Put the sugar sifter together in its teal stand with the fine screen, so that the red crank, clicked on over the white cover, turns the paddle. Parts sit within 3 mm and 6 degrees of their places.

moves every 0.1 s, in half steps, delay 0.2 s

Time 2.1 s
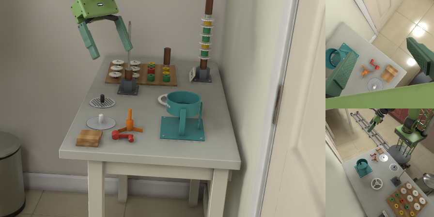C524 R473586525543582461434499425104e365453536

hold
B500497505
B500490516
B500481532
B499472547
B498464559
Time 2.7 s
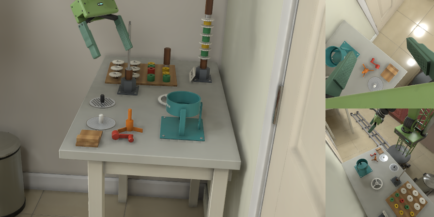C524 R473586527544582462436499423104e365453536

B497459567
B495457570
B492458570
B490461566
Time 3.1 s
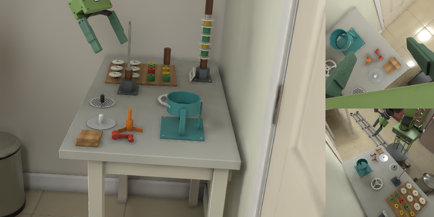C524 R469586541550582471451499413104e362453531

B490467558
B491474546
B493483532
B496492515
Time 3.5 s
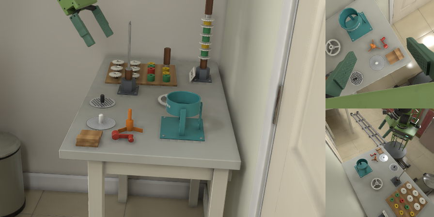C524 R460586555554582481468499405104e357453525

hold
hold
hold
hold
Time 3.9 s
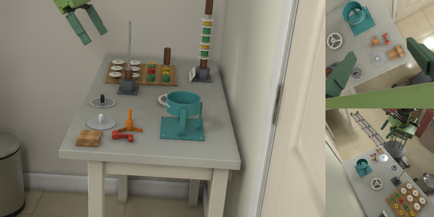C524 R458586558555582483472499404104e355453522

R500510503500500500460
R501526506500500500460
R502550511500498500460
R503568517500498497460
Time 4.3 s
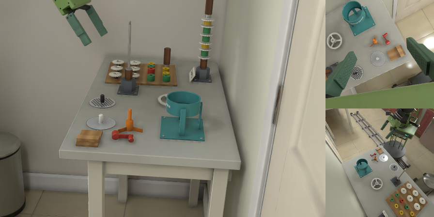C524 R458588558555582483472499404099e356453523

R503586520500498497460
R502596521500496497466
R504600522
R504600522501496498500
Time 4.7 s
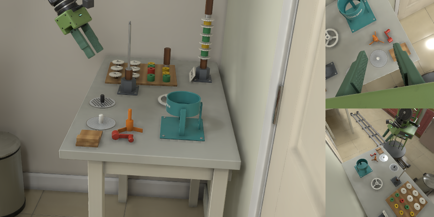C524 R458601561556581483473499404051e366457531

R504600522501496498500
R504598522500496497500
R505600521500498497500
R506600519500498497500
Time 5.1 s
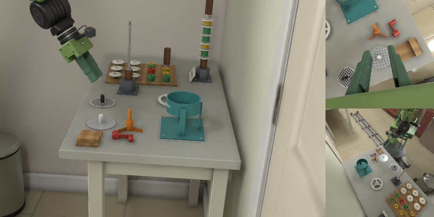C524 R459625566558580485476499403032e383467546

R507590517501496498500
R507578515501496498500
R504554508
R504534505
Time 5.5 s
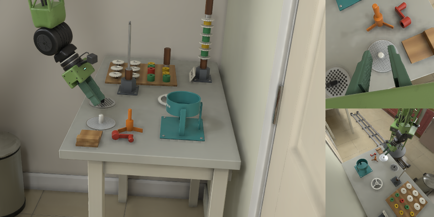C524 R460645570560579487479500402032e400481561

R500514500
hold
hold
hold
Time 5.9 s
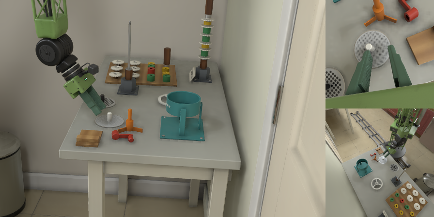C524 R461652571560579487479500402032e407488567

R508500503
R514500508
R522500514
R526500519
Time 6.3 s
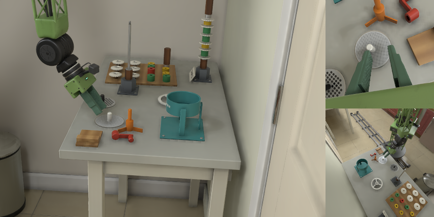C524 R461652571560579487479500402032e407488567

R523500516
R516500512500498497500
hold
R503500502500500500500
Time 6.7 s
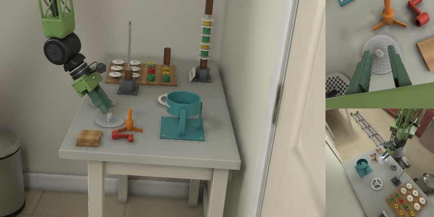C524 R466652575560579487479500402032e408489567

hold
hold
R503508500
R506518499
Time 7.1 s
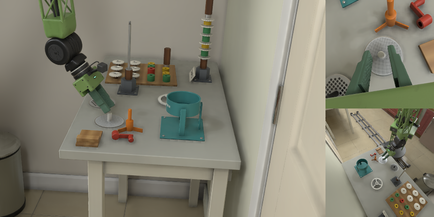C524 R467652575561578487479500402032e408489568

R508526499
R508528499
R508528499
R506522499
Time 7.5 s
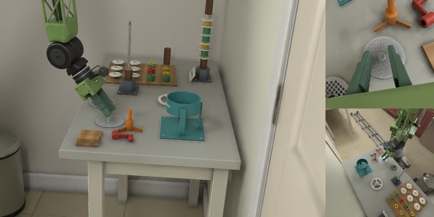C524 R469656575561578487479500402032e411492569

R503510500
hold
hold
R500500500500500500468
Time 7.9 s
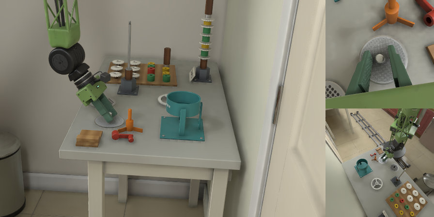C524 R470659575561578487479500402032e415496571

hold
hold
hold
hold
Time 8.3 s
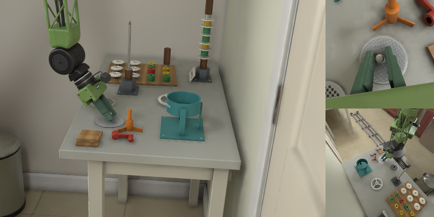C524 R470660575561578487479500402016e415496571

hold
hold
hold
R500488500
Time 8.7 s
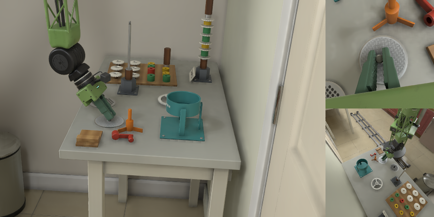C524 R470660575561578487479500402012e415496571

R503474500
R506450499500498500500
R514430498500496500500
R528414496500494500500
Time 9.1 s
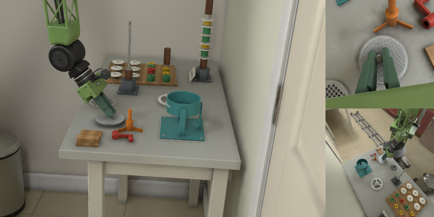C524 R470656575561578487480500402013e413494569

R545414496500492500500
R562422493500492500500
R576432493501492498500
R589446490501492498500
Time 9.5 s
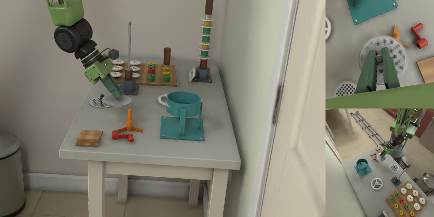C524 R476640574561578490484500401013e404482558

R594458489500492500500
R599472490500492500500
R601482489501492498500
R603492488501492498500
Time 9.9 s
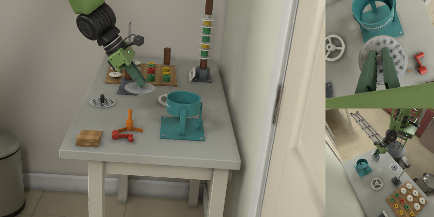C524 R496627572561579494490500400013e405478548

R600500488500492500500
R590510491498492499500
R577518492500494497500
R554520494501496498500
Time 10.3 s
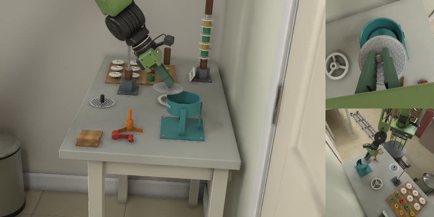C524 R518626570562579497496500400013e414483543

R530516497
R510508500
R502504501
hold
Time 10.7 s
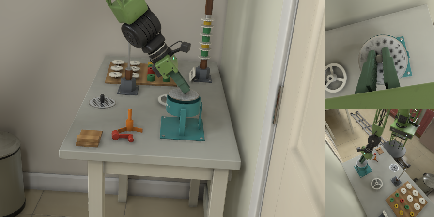C524 R528630568562578499499500400013e423489541

hold
R500506500
R500512500
R500516500
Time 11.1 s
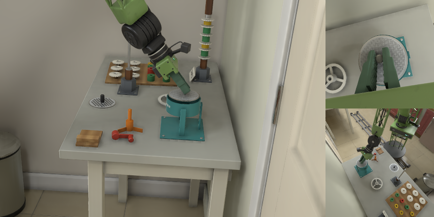C524 R528630569562578499499500400013e423489542

R499514502
R500520500
R500526500
R500530500
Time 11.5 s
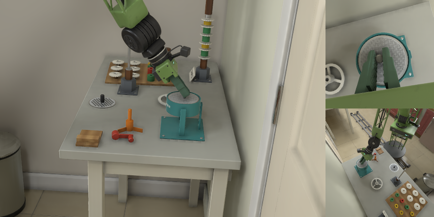C524 R528634569562578499499500400013e425491542

R500530500
R500528500
R500522500
hold
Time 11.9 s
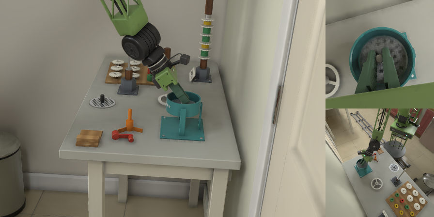C524 R528639569562578499499500400013e428494544

R500504500
hold
hold
R500502500500500500515
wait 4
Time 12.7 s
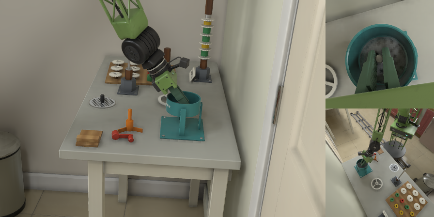C524 R528642569562578499498500400013e430496544

R500502500
hold
hold
hold
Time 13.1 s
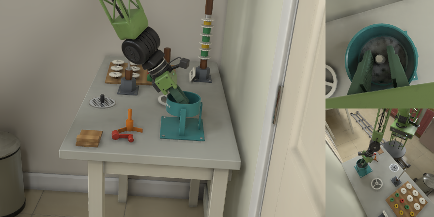C524 R528642569562578499498500400028e430496545

hold
R497490500
R493478500
R483458500
R471442499
R455428497498498499500
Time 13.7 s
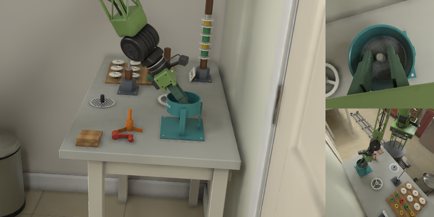C524 R527639569562578499499500400028e428495544

R439432495498498499504
R423452491501498498500
R412476488501498498500
R408504488498498499500
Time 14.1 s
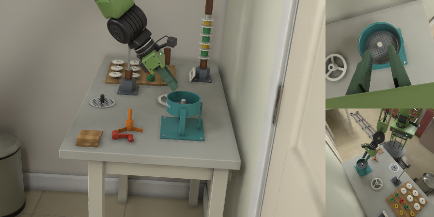C524 R516625568563578500500500400032e416484541

R409526489498498499500
R418548487501498498500
R425558488501498498500
R438562490500498500500
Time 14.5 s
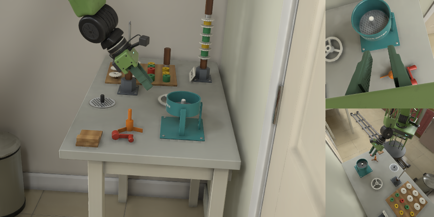C524 R496627565564576501501500400032e406477540

R454558492498498499500
R475546494
R488530499
R497514498
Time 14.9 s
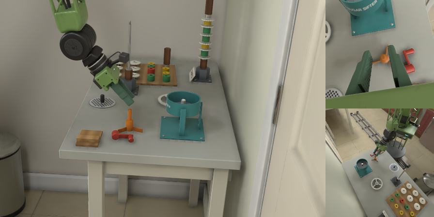C524 R484640563565576502503500400032e410481545

hold
hold
hold
R504510501
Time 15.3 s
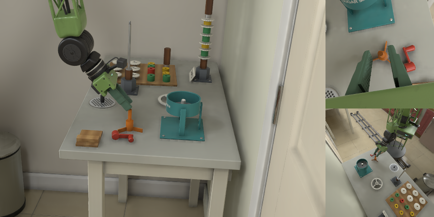C524 R484642563565576502503500400032e413484547

R507520500
R512532501
R512536501
R512532501
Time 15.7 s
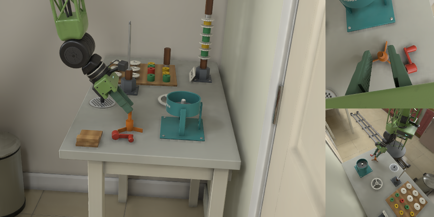C524 R485645563565576502503500400032e415485547

R507522500
R503512500
hold
hold
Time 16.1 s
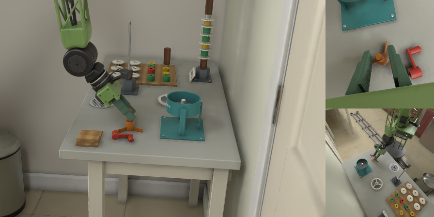C524 R487651563565576502503500400032e421490550

R500498500500500500468
hold
R500500500
hold
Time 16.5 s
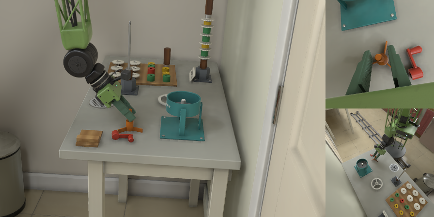C524 R487651563565576502503500400027e421491550

hold
hold
hold
hold
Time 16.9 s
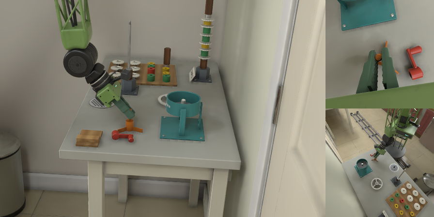C524 R487651563565576502503500400010e421491550

R500490500
R502476501
R504452501
R509436501
R519418501
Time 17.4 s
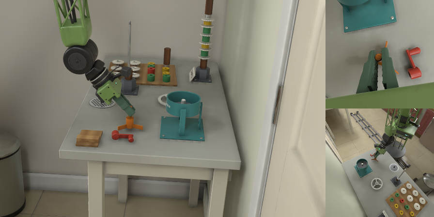C524 R487648563565576502503500400010e419489549

R531412505500502500500
R547414507
R560424509500502500500
R575440509500504500500
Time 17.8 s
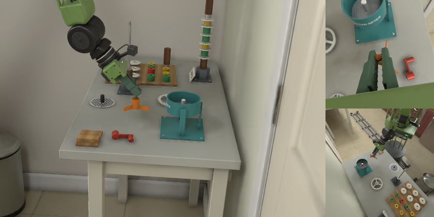C524 R492630564565576501502500400010e408479542

R586456510
R595476512501502498500
R595490512501502498500
R587504513
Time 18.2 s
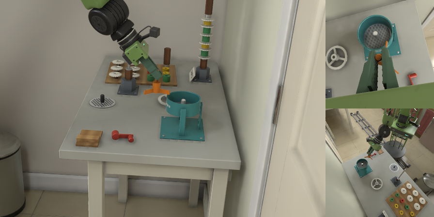C524 R506619566565576500500500400010e406476538

R572516510
R548520505
R525518503
hold
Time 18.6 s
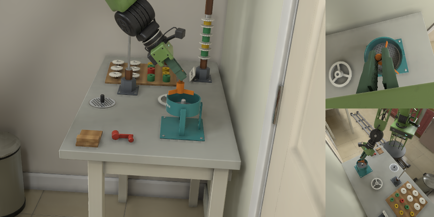C524 R526620568565576499499500400010e415483539

R502504501500502500500
hold
hold
R500504500
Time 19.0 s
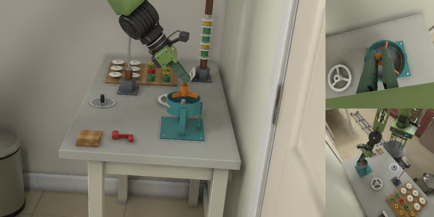C524 R528622569565576499498500400010e418485540

R500510500
R500514500
R498516499
R500520500
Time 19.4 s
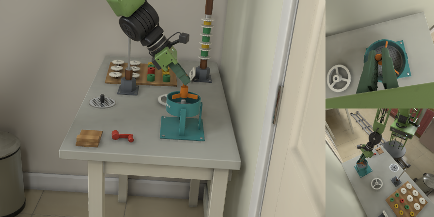C524 R528624569565576499498500400010e419486541

R500524500
R500526500
R500526500
R500528500
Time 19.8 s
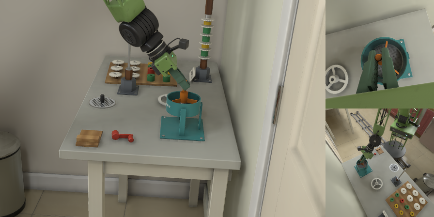C524 R528627569565576499498500400010e421488542

R500522500
R500510500
hold
R500502500
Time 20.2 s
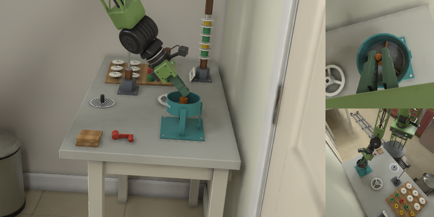C524 R528633569565576499498500400010e425491543

hold
R500502500500500500514
hold
hold
hold
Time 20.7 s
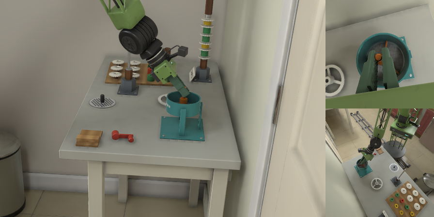C524 R528633569565576499498500400015e425491543

hold
hold
R496488499
R490470500
R481444506500498500500
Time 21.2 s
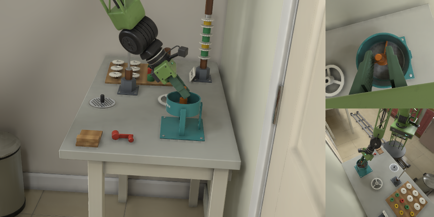C524 R528633569565576499498500400024e425491543

R472426514500496500500
R464418533500494500500
R463426555500492500520
R469466581501490498500
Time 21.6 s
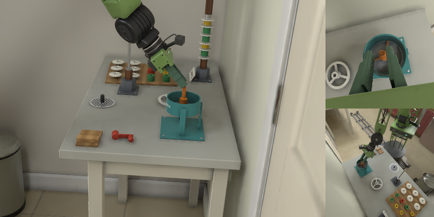C524 R525625570565576499499500400024e417484541

R477508597501490498500
R489546601498490499500
R496562594498490499500
R500574586501490498500
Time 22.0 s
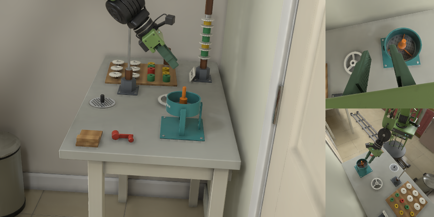C524 R517614586566575504506500400044e408480547

R503578581501492498500
R507582576501492498500
R509584573501490498500
R510582564501490498500
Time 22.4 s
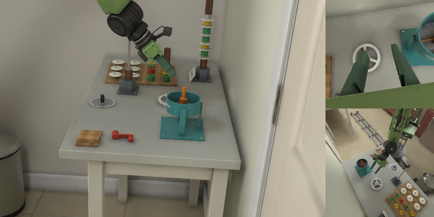C524 R517627603566575508512500401044e415491561

R510574554501492498500
R510556534
R506534519500498500500
R503514507500498500500
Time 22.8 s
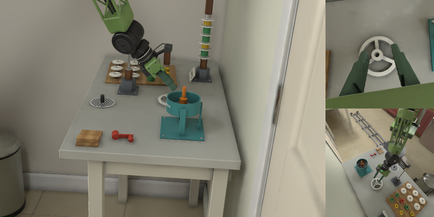C524 R519645617566574512519500402044e424505573

hold
hold
hold
R502506501
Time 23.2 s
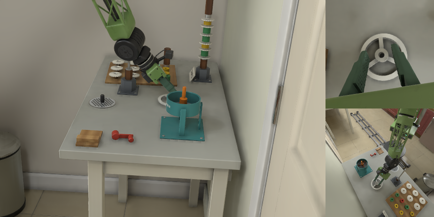C524 R520652621566574514520500402044e426509575

R504514501
R508520503
R509522501
R508520503
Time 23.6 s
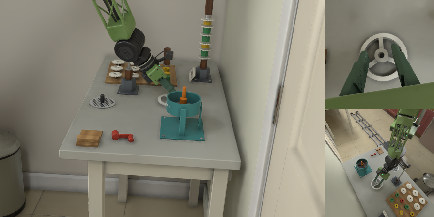C524 R520653621566574514521500402044e427510576

R506516502
R502508501
hold
R500500500
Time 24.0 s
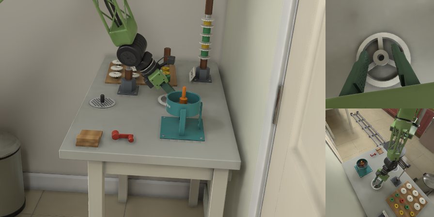C524 R522657622566574514520500402044e429513577

R500500500500500500460
R500500500500500500460
R500500500500500500460
hold
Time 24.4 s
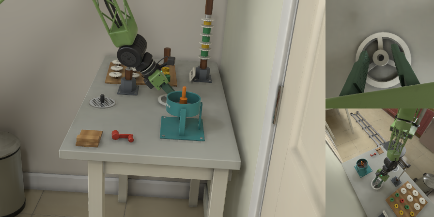C524 R522657622566574514521500402040e429513577

hold
hold
hold
hold
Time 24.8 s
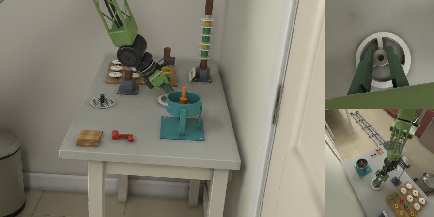C524 R522657622566574514521500402027e429513577

R500490497
R501478491
R502458477500502500500
R504442461500506500500
R506426447500508500500
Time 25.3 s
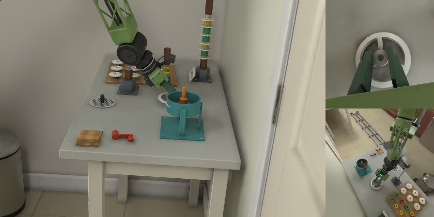C524 R522654620566574514520500402027e429512576

R507424436500508500500
R508424431500508500500
R506424430500510500500
R508428427500510500500
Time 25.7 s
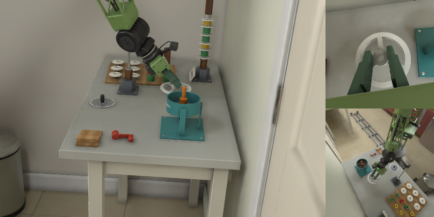C524 R523639609567574510515500401027e424501566

R508430424500510500500
R507432421499510502500
R507436421499510502500
R509446415500510500500
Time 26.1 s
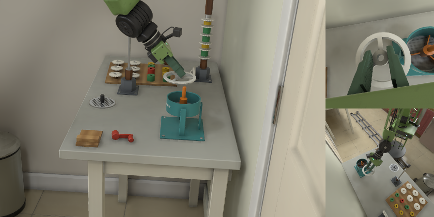C524 R525623593567574506508500400027e418490554

R509460413500508500500
R508492424498508499500
R507526443498508499500
R505538469
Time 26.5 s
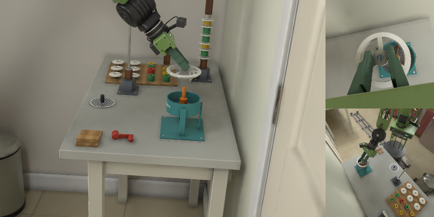C524 R527613575567574501502500400027e413482542

R502528487500502500500
R500514497
hold
hold
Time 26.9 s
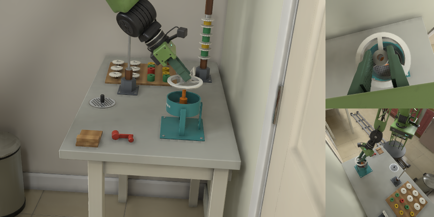C524 R527619569568574499499500400027e416484540

hold
R499506502
R497510500
R500514500
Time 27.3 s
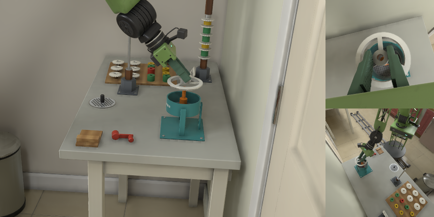C524 R527620569568574499499500400027e417484540

R500516500
R500524500
R500528500
R501530498
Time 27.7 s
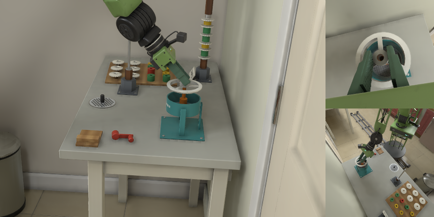C524 R527622569568574499499500400027e418485541

R501530498
R500528500
R500524500
R500514500
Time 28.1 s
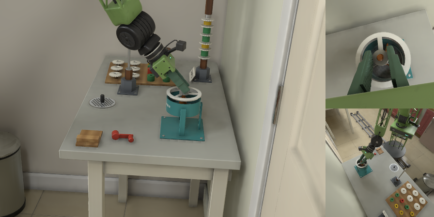C524 R527629569568574499499500400027e422489542

hold
hold
R500500500502500501514
hold
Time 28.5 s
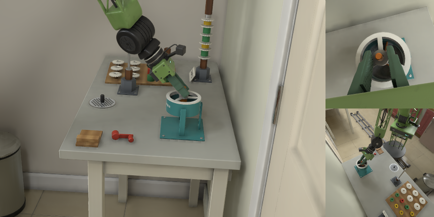C524 R527632569568574499499500400027e424490543

R500500500500500500500
hold
hold
hold
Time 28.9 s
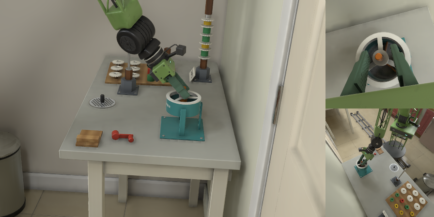C524 R527632569567574499499500400041e424490543

R496488499501500498500
R488476499
R472462494507502500500
R460458491515506503500
R456464486521514508500
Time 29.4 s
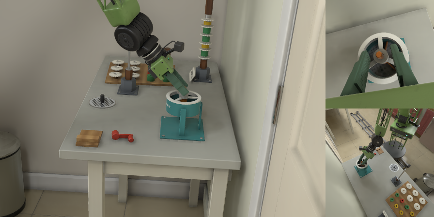C524 R526629568568573500499501400041e422488542

R457484484525518513536
R459500485527518517500
R457504481527520517500
R460508481526522519500
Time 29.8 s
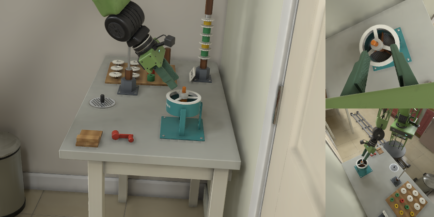C524 R516623565563577506487517402041e414481537

R461514482525522520500
R460518483525522520500
R461522482522522521500
R464524481521522522500
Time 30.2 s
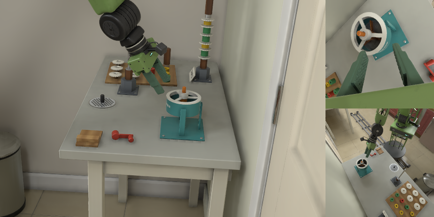C524 R508625562553584512469532411056e411478532

R466524483521522522500
R464524481518524523500
R466526483518524523500
R466528485517524525500
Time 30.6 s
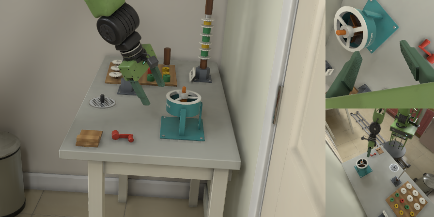C524 R500629558542589517449539424077e411477528

R467528484517524525500
R467528484514526525500
R469528485514526525500
R471528486514524525500
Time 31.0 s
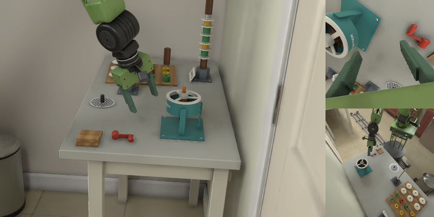C524 R493634555531593522431538438077e414478524

R472528484511524525500
R472530487510526527500
R472528487510526527500
R473530486510524527500
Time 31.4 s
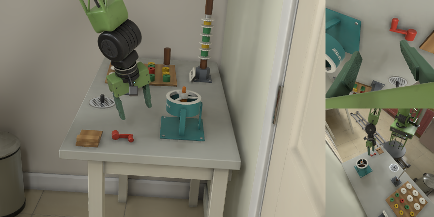C524 R487640552518595526415529456077e418481522

R474530488508524526500
R477530491507522525500
R479528492505520524500
R485528494504514518500
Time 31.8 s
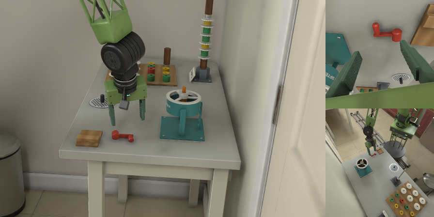C524 R481647549503595531403511477077e424485519

R490522497502508511500
R494512498
hold
hold
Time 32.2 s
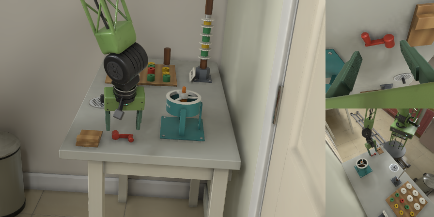C524 R478652548496594533401500486077e430489518

hold
R500508500
R500518503
R499526504
R499528504
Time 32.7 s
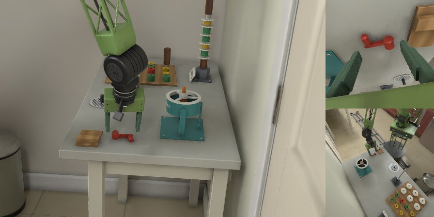C524 R478653548496594533401500486077e431490518

R499524504
R499520504
R499510502
R500504500
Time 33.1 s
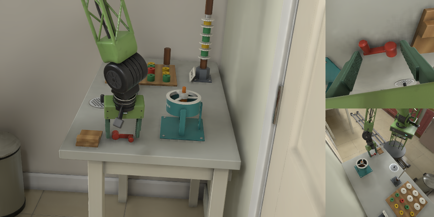C524 R477659549495594533401500486077e434493519

hold
R500500500500500500460
R500500500500500500460
R500500500500500500460
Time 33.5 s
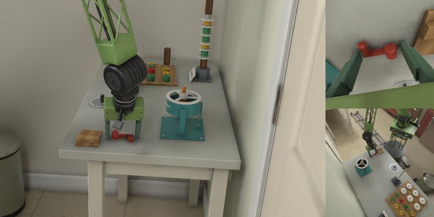C524 R477660549496594533401500486077e435494519

R500500500500500500460
R500500500500500500490
R500500500500500500490
R500500500500500500490
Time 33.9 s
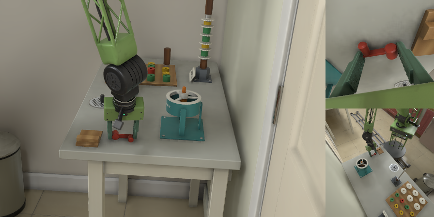C524 R477660549495594533401500486064e436494519

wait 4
R506488502500498497500
R511476505499498494500
R516468509495492486500
R520468510492486480500
R523468512489482475500
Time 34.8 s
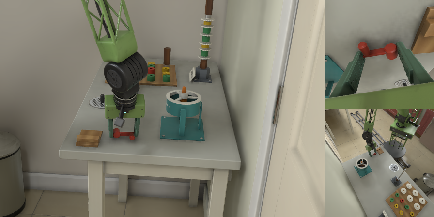C524 R478659549496594533401501485064e434493520

R525470510486480472500
R525472513484480471500
R526470512484480471500
R526470512484478471500
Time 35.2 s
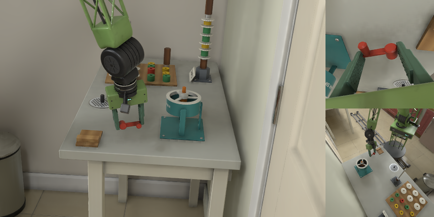C524 R483651552510596526406517472064e426487523

R529472511483478473500
R528472513483480473500
R529470514483480473500
R529470514483480473500
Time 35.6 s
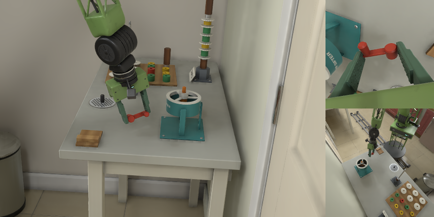C524 R489645554527595517417532454064e420483528

R528470516480480473500
R530470517480480473500
R531470515480480473500
R531470515480482473500
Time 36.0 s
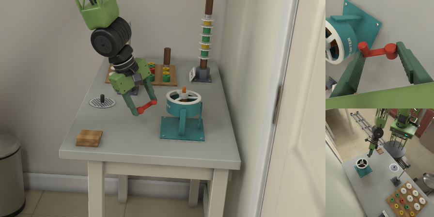C524 R495639557543590510432539438064e415481532

R530468517479482475500
R532470518477482474500
R533470516477482474500
R534472517477484474500
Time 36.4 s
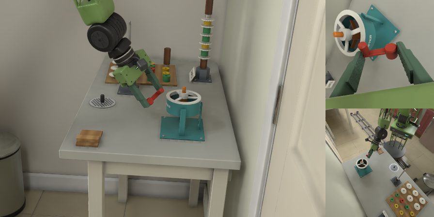C524 R502632561559581504450540423064e412480536

R533470516477484474500
R534472517477484474500
R533470519476486472500
R535474520474486474500
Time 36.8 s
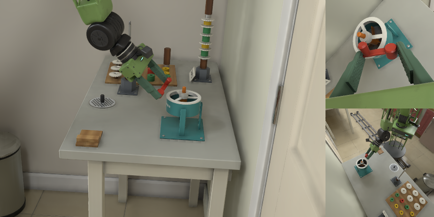C524 R509626564573569499468533411064e412481541

R536474521474488474500
R539476521474488474500
R538480523474488474500
R538490520476490475500
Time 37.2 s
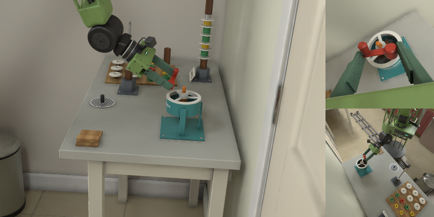C524 R517620568585553496483521404064e414484546

R535500520478492479500
R524512515482496487500
R513520507489498495500
R503516502
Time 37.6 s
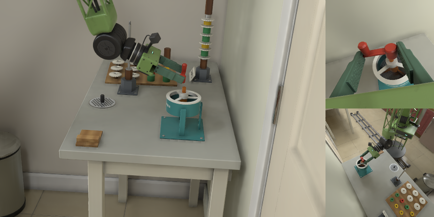C524 R525617573593537495493505400064e420491552

hold
hold
hold
R498504499
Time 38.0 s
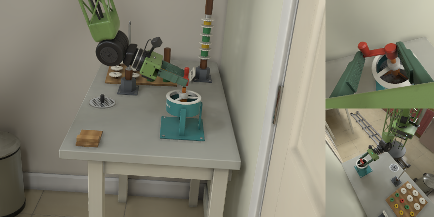C524 R526620574594534494494500400064e423494554

R498510499501500498500
R501514498
R501516498
R500514500
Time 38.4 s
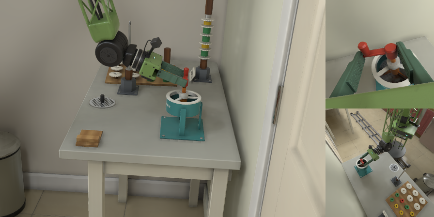C524 R526621574594534494494500400064e424495554

R499516502
R502520501
R500516500502500501500
R503520500
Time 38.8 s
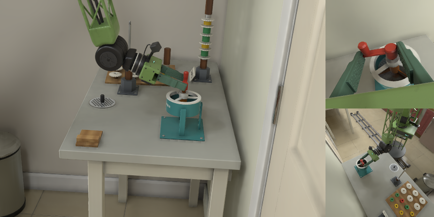C524 R526624574594534494494501400064e426497555

R503524500
R503526500503500507500
hold
hold
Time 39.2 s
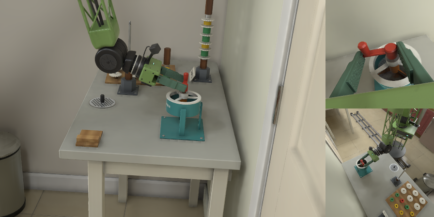C524 R526625574595532494493501400064e427498556

hold
R500508500
R500500500500498503500
R500490500
R500482500
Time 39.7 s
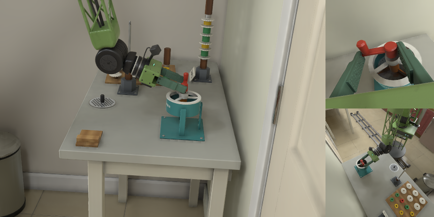C524 R526626574594533494493501400064e427498556

hold
R500496500
hold
hold
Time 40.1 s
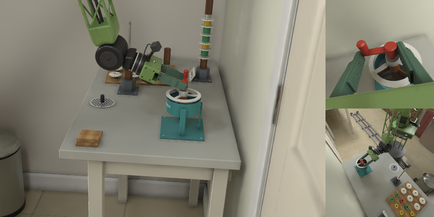C524 R526623574594534495494501400064e425496555

hold
R500510500
R500518500500500500514
R502516501
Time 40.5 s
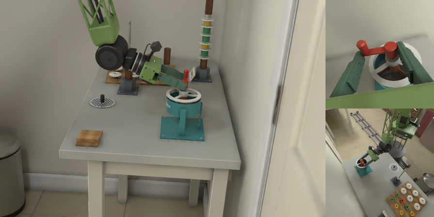C524 R526623574594534495494501400064e425496555

hold
hold
R498498499
R491492499
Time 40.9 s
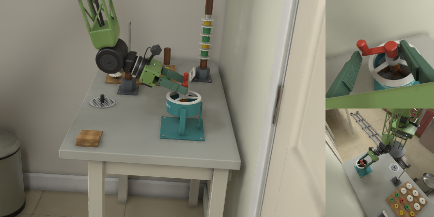C524 R526626574594534495494501400078e427498556

R482482502501500498526
R466466503
R450454504
R442446502
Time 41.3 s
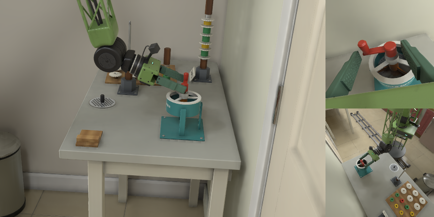C524 R525625574594534495494501400080e425496555

R446448503
R460460503
R474476501
R490492500
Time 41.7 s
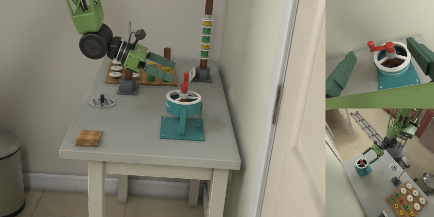C524 R513613574594533495494501400104e413486554

hold
hold
hold
hold
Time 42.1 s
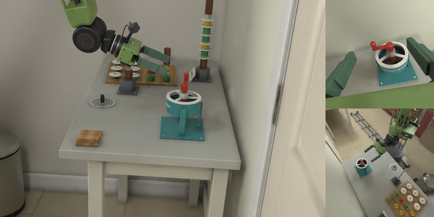C524 R510610575594533495494501400104e409484553

hold
hold
hold
hold
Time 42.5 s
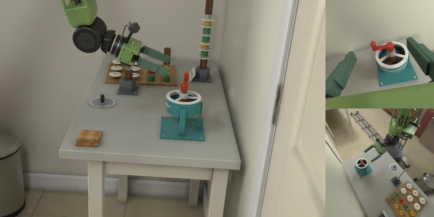C524 R510610575594533495494501400104e410484553

hold
hold
hold
hold
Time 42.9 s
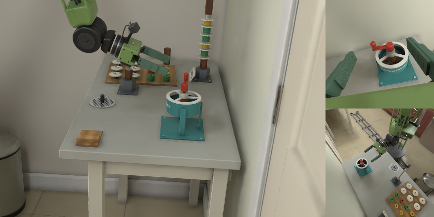C524 R510610575594533495494501400104e410484553

done
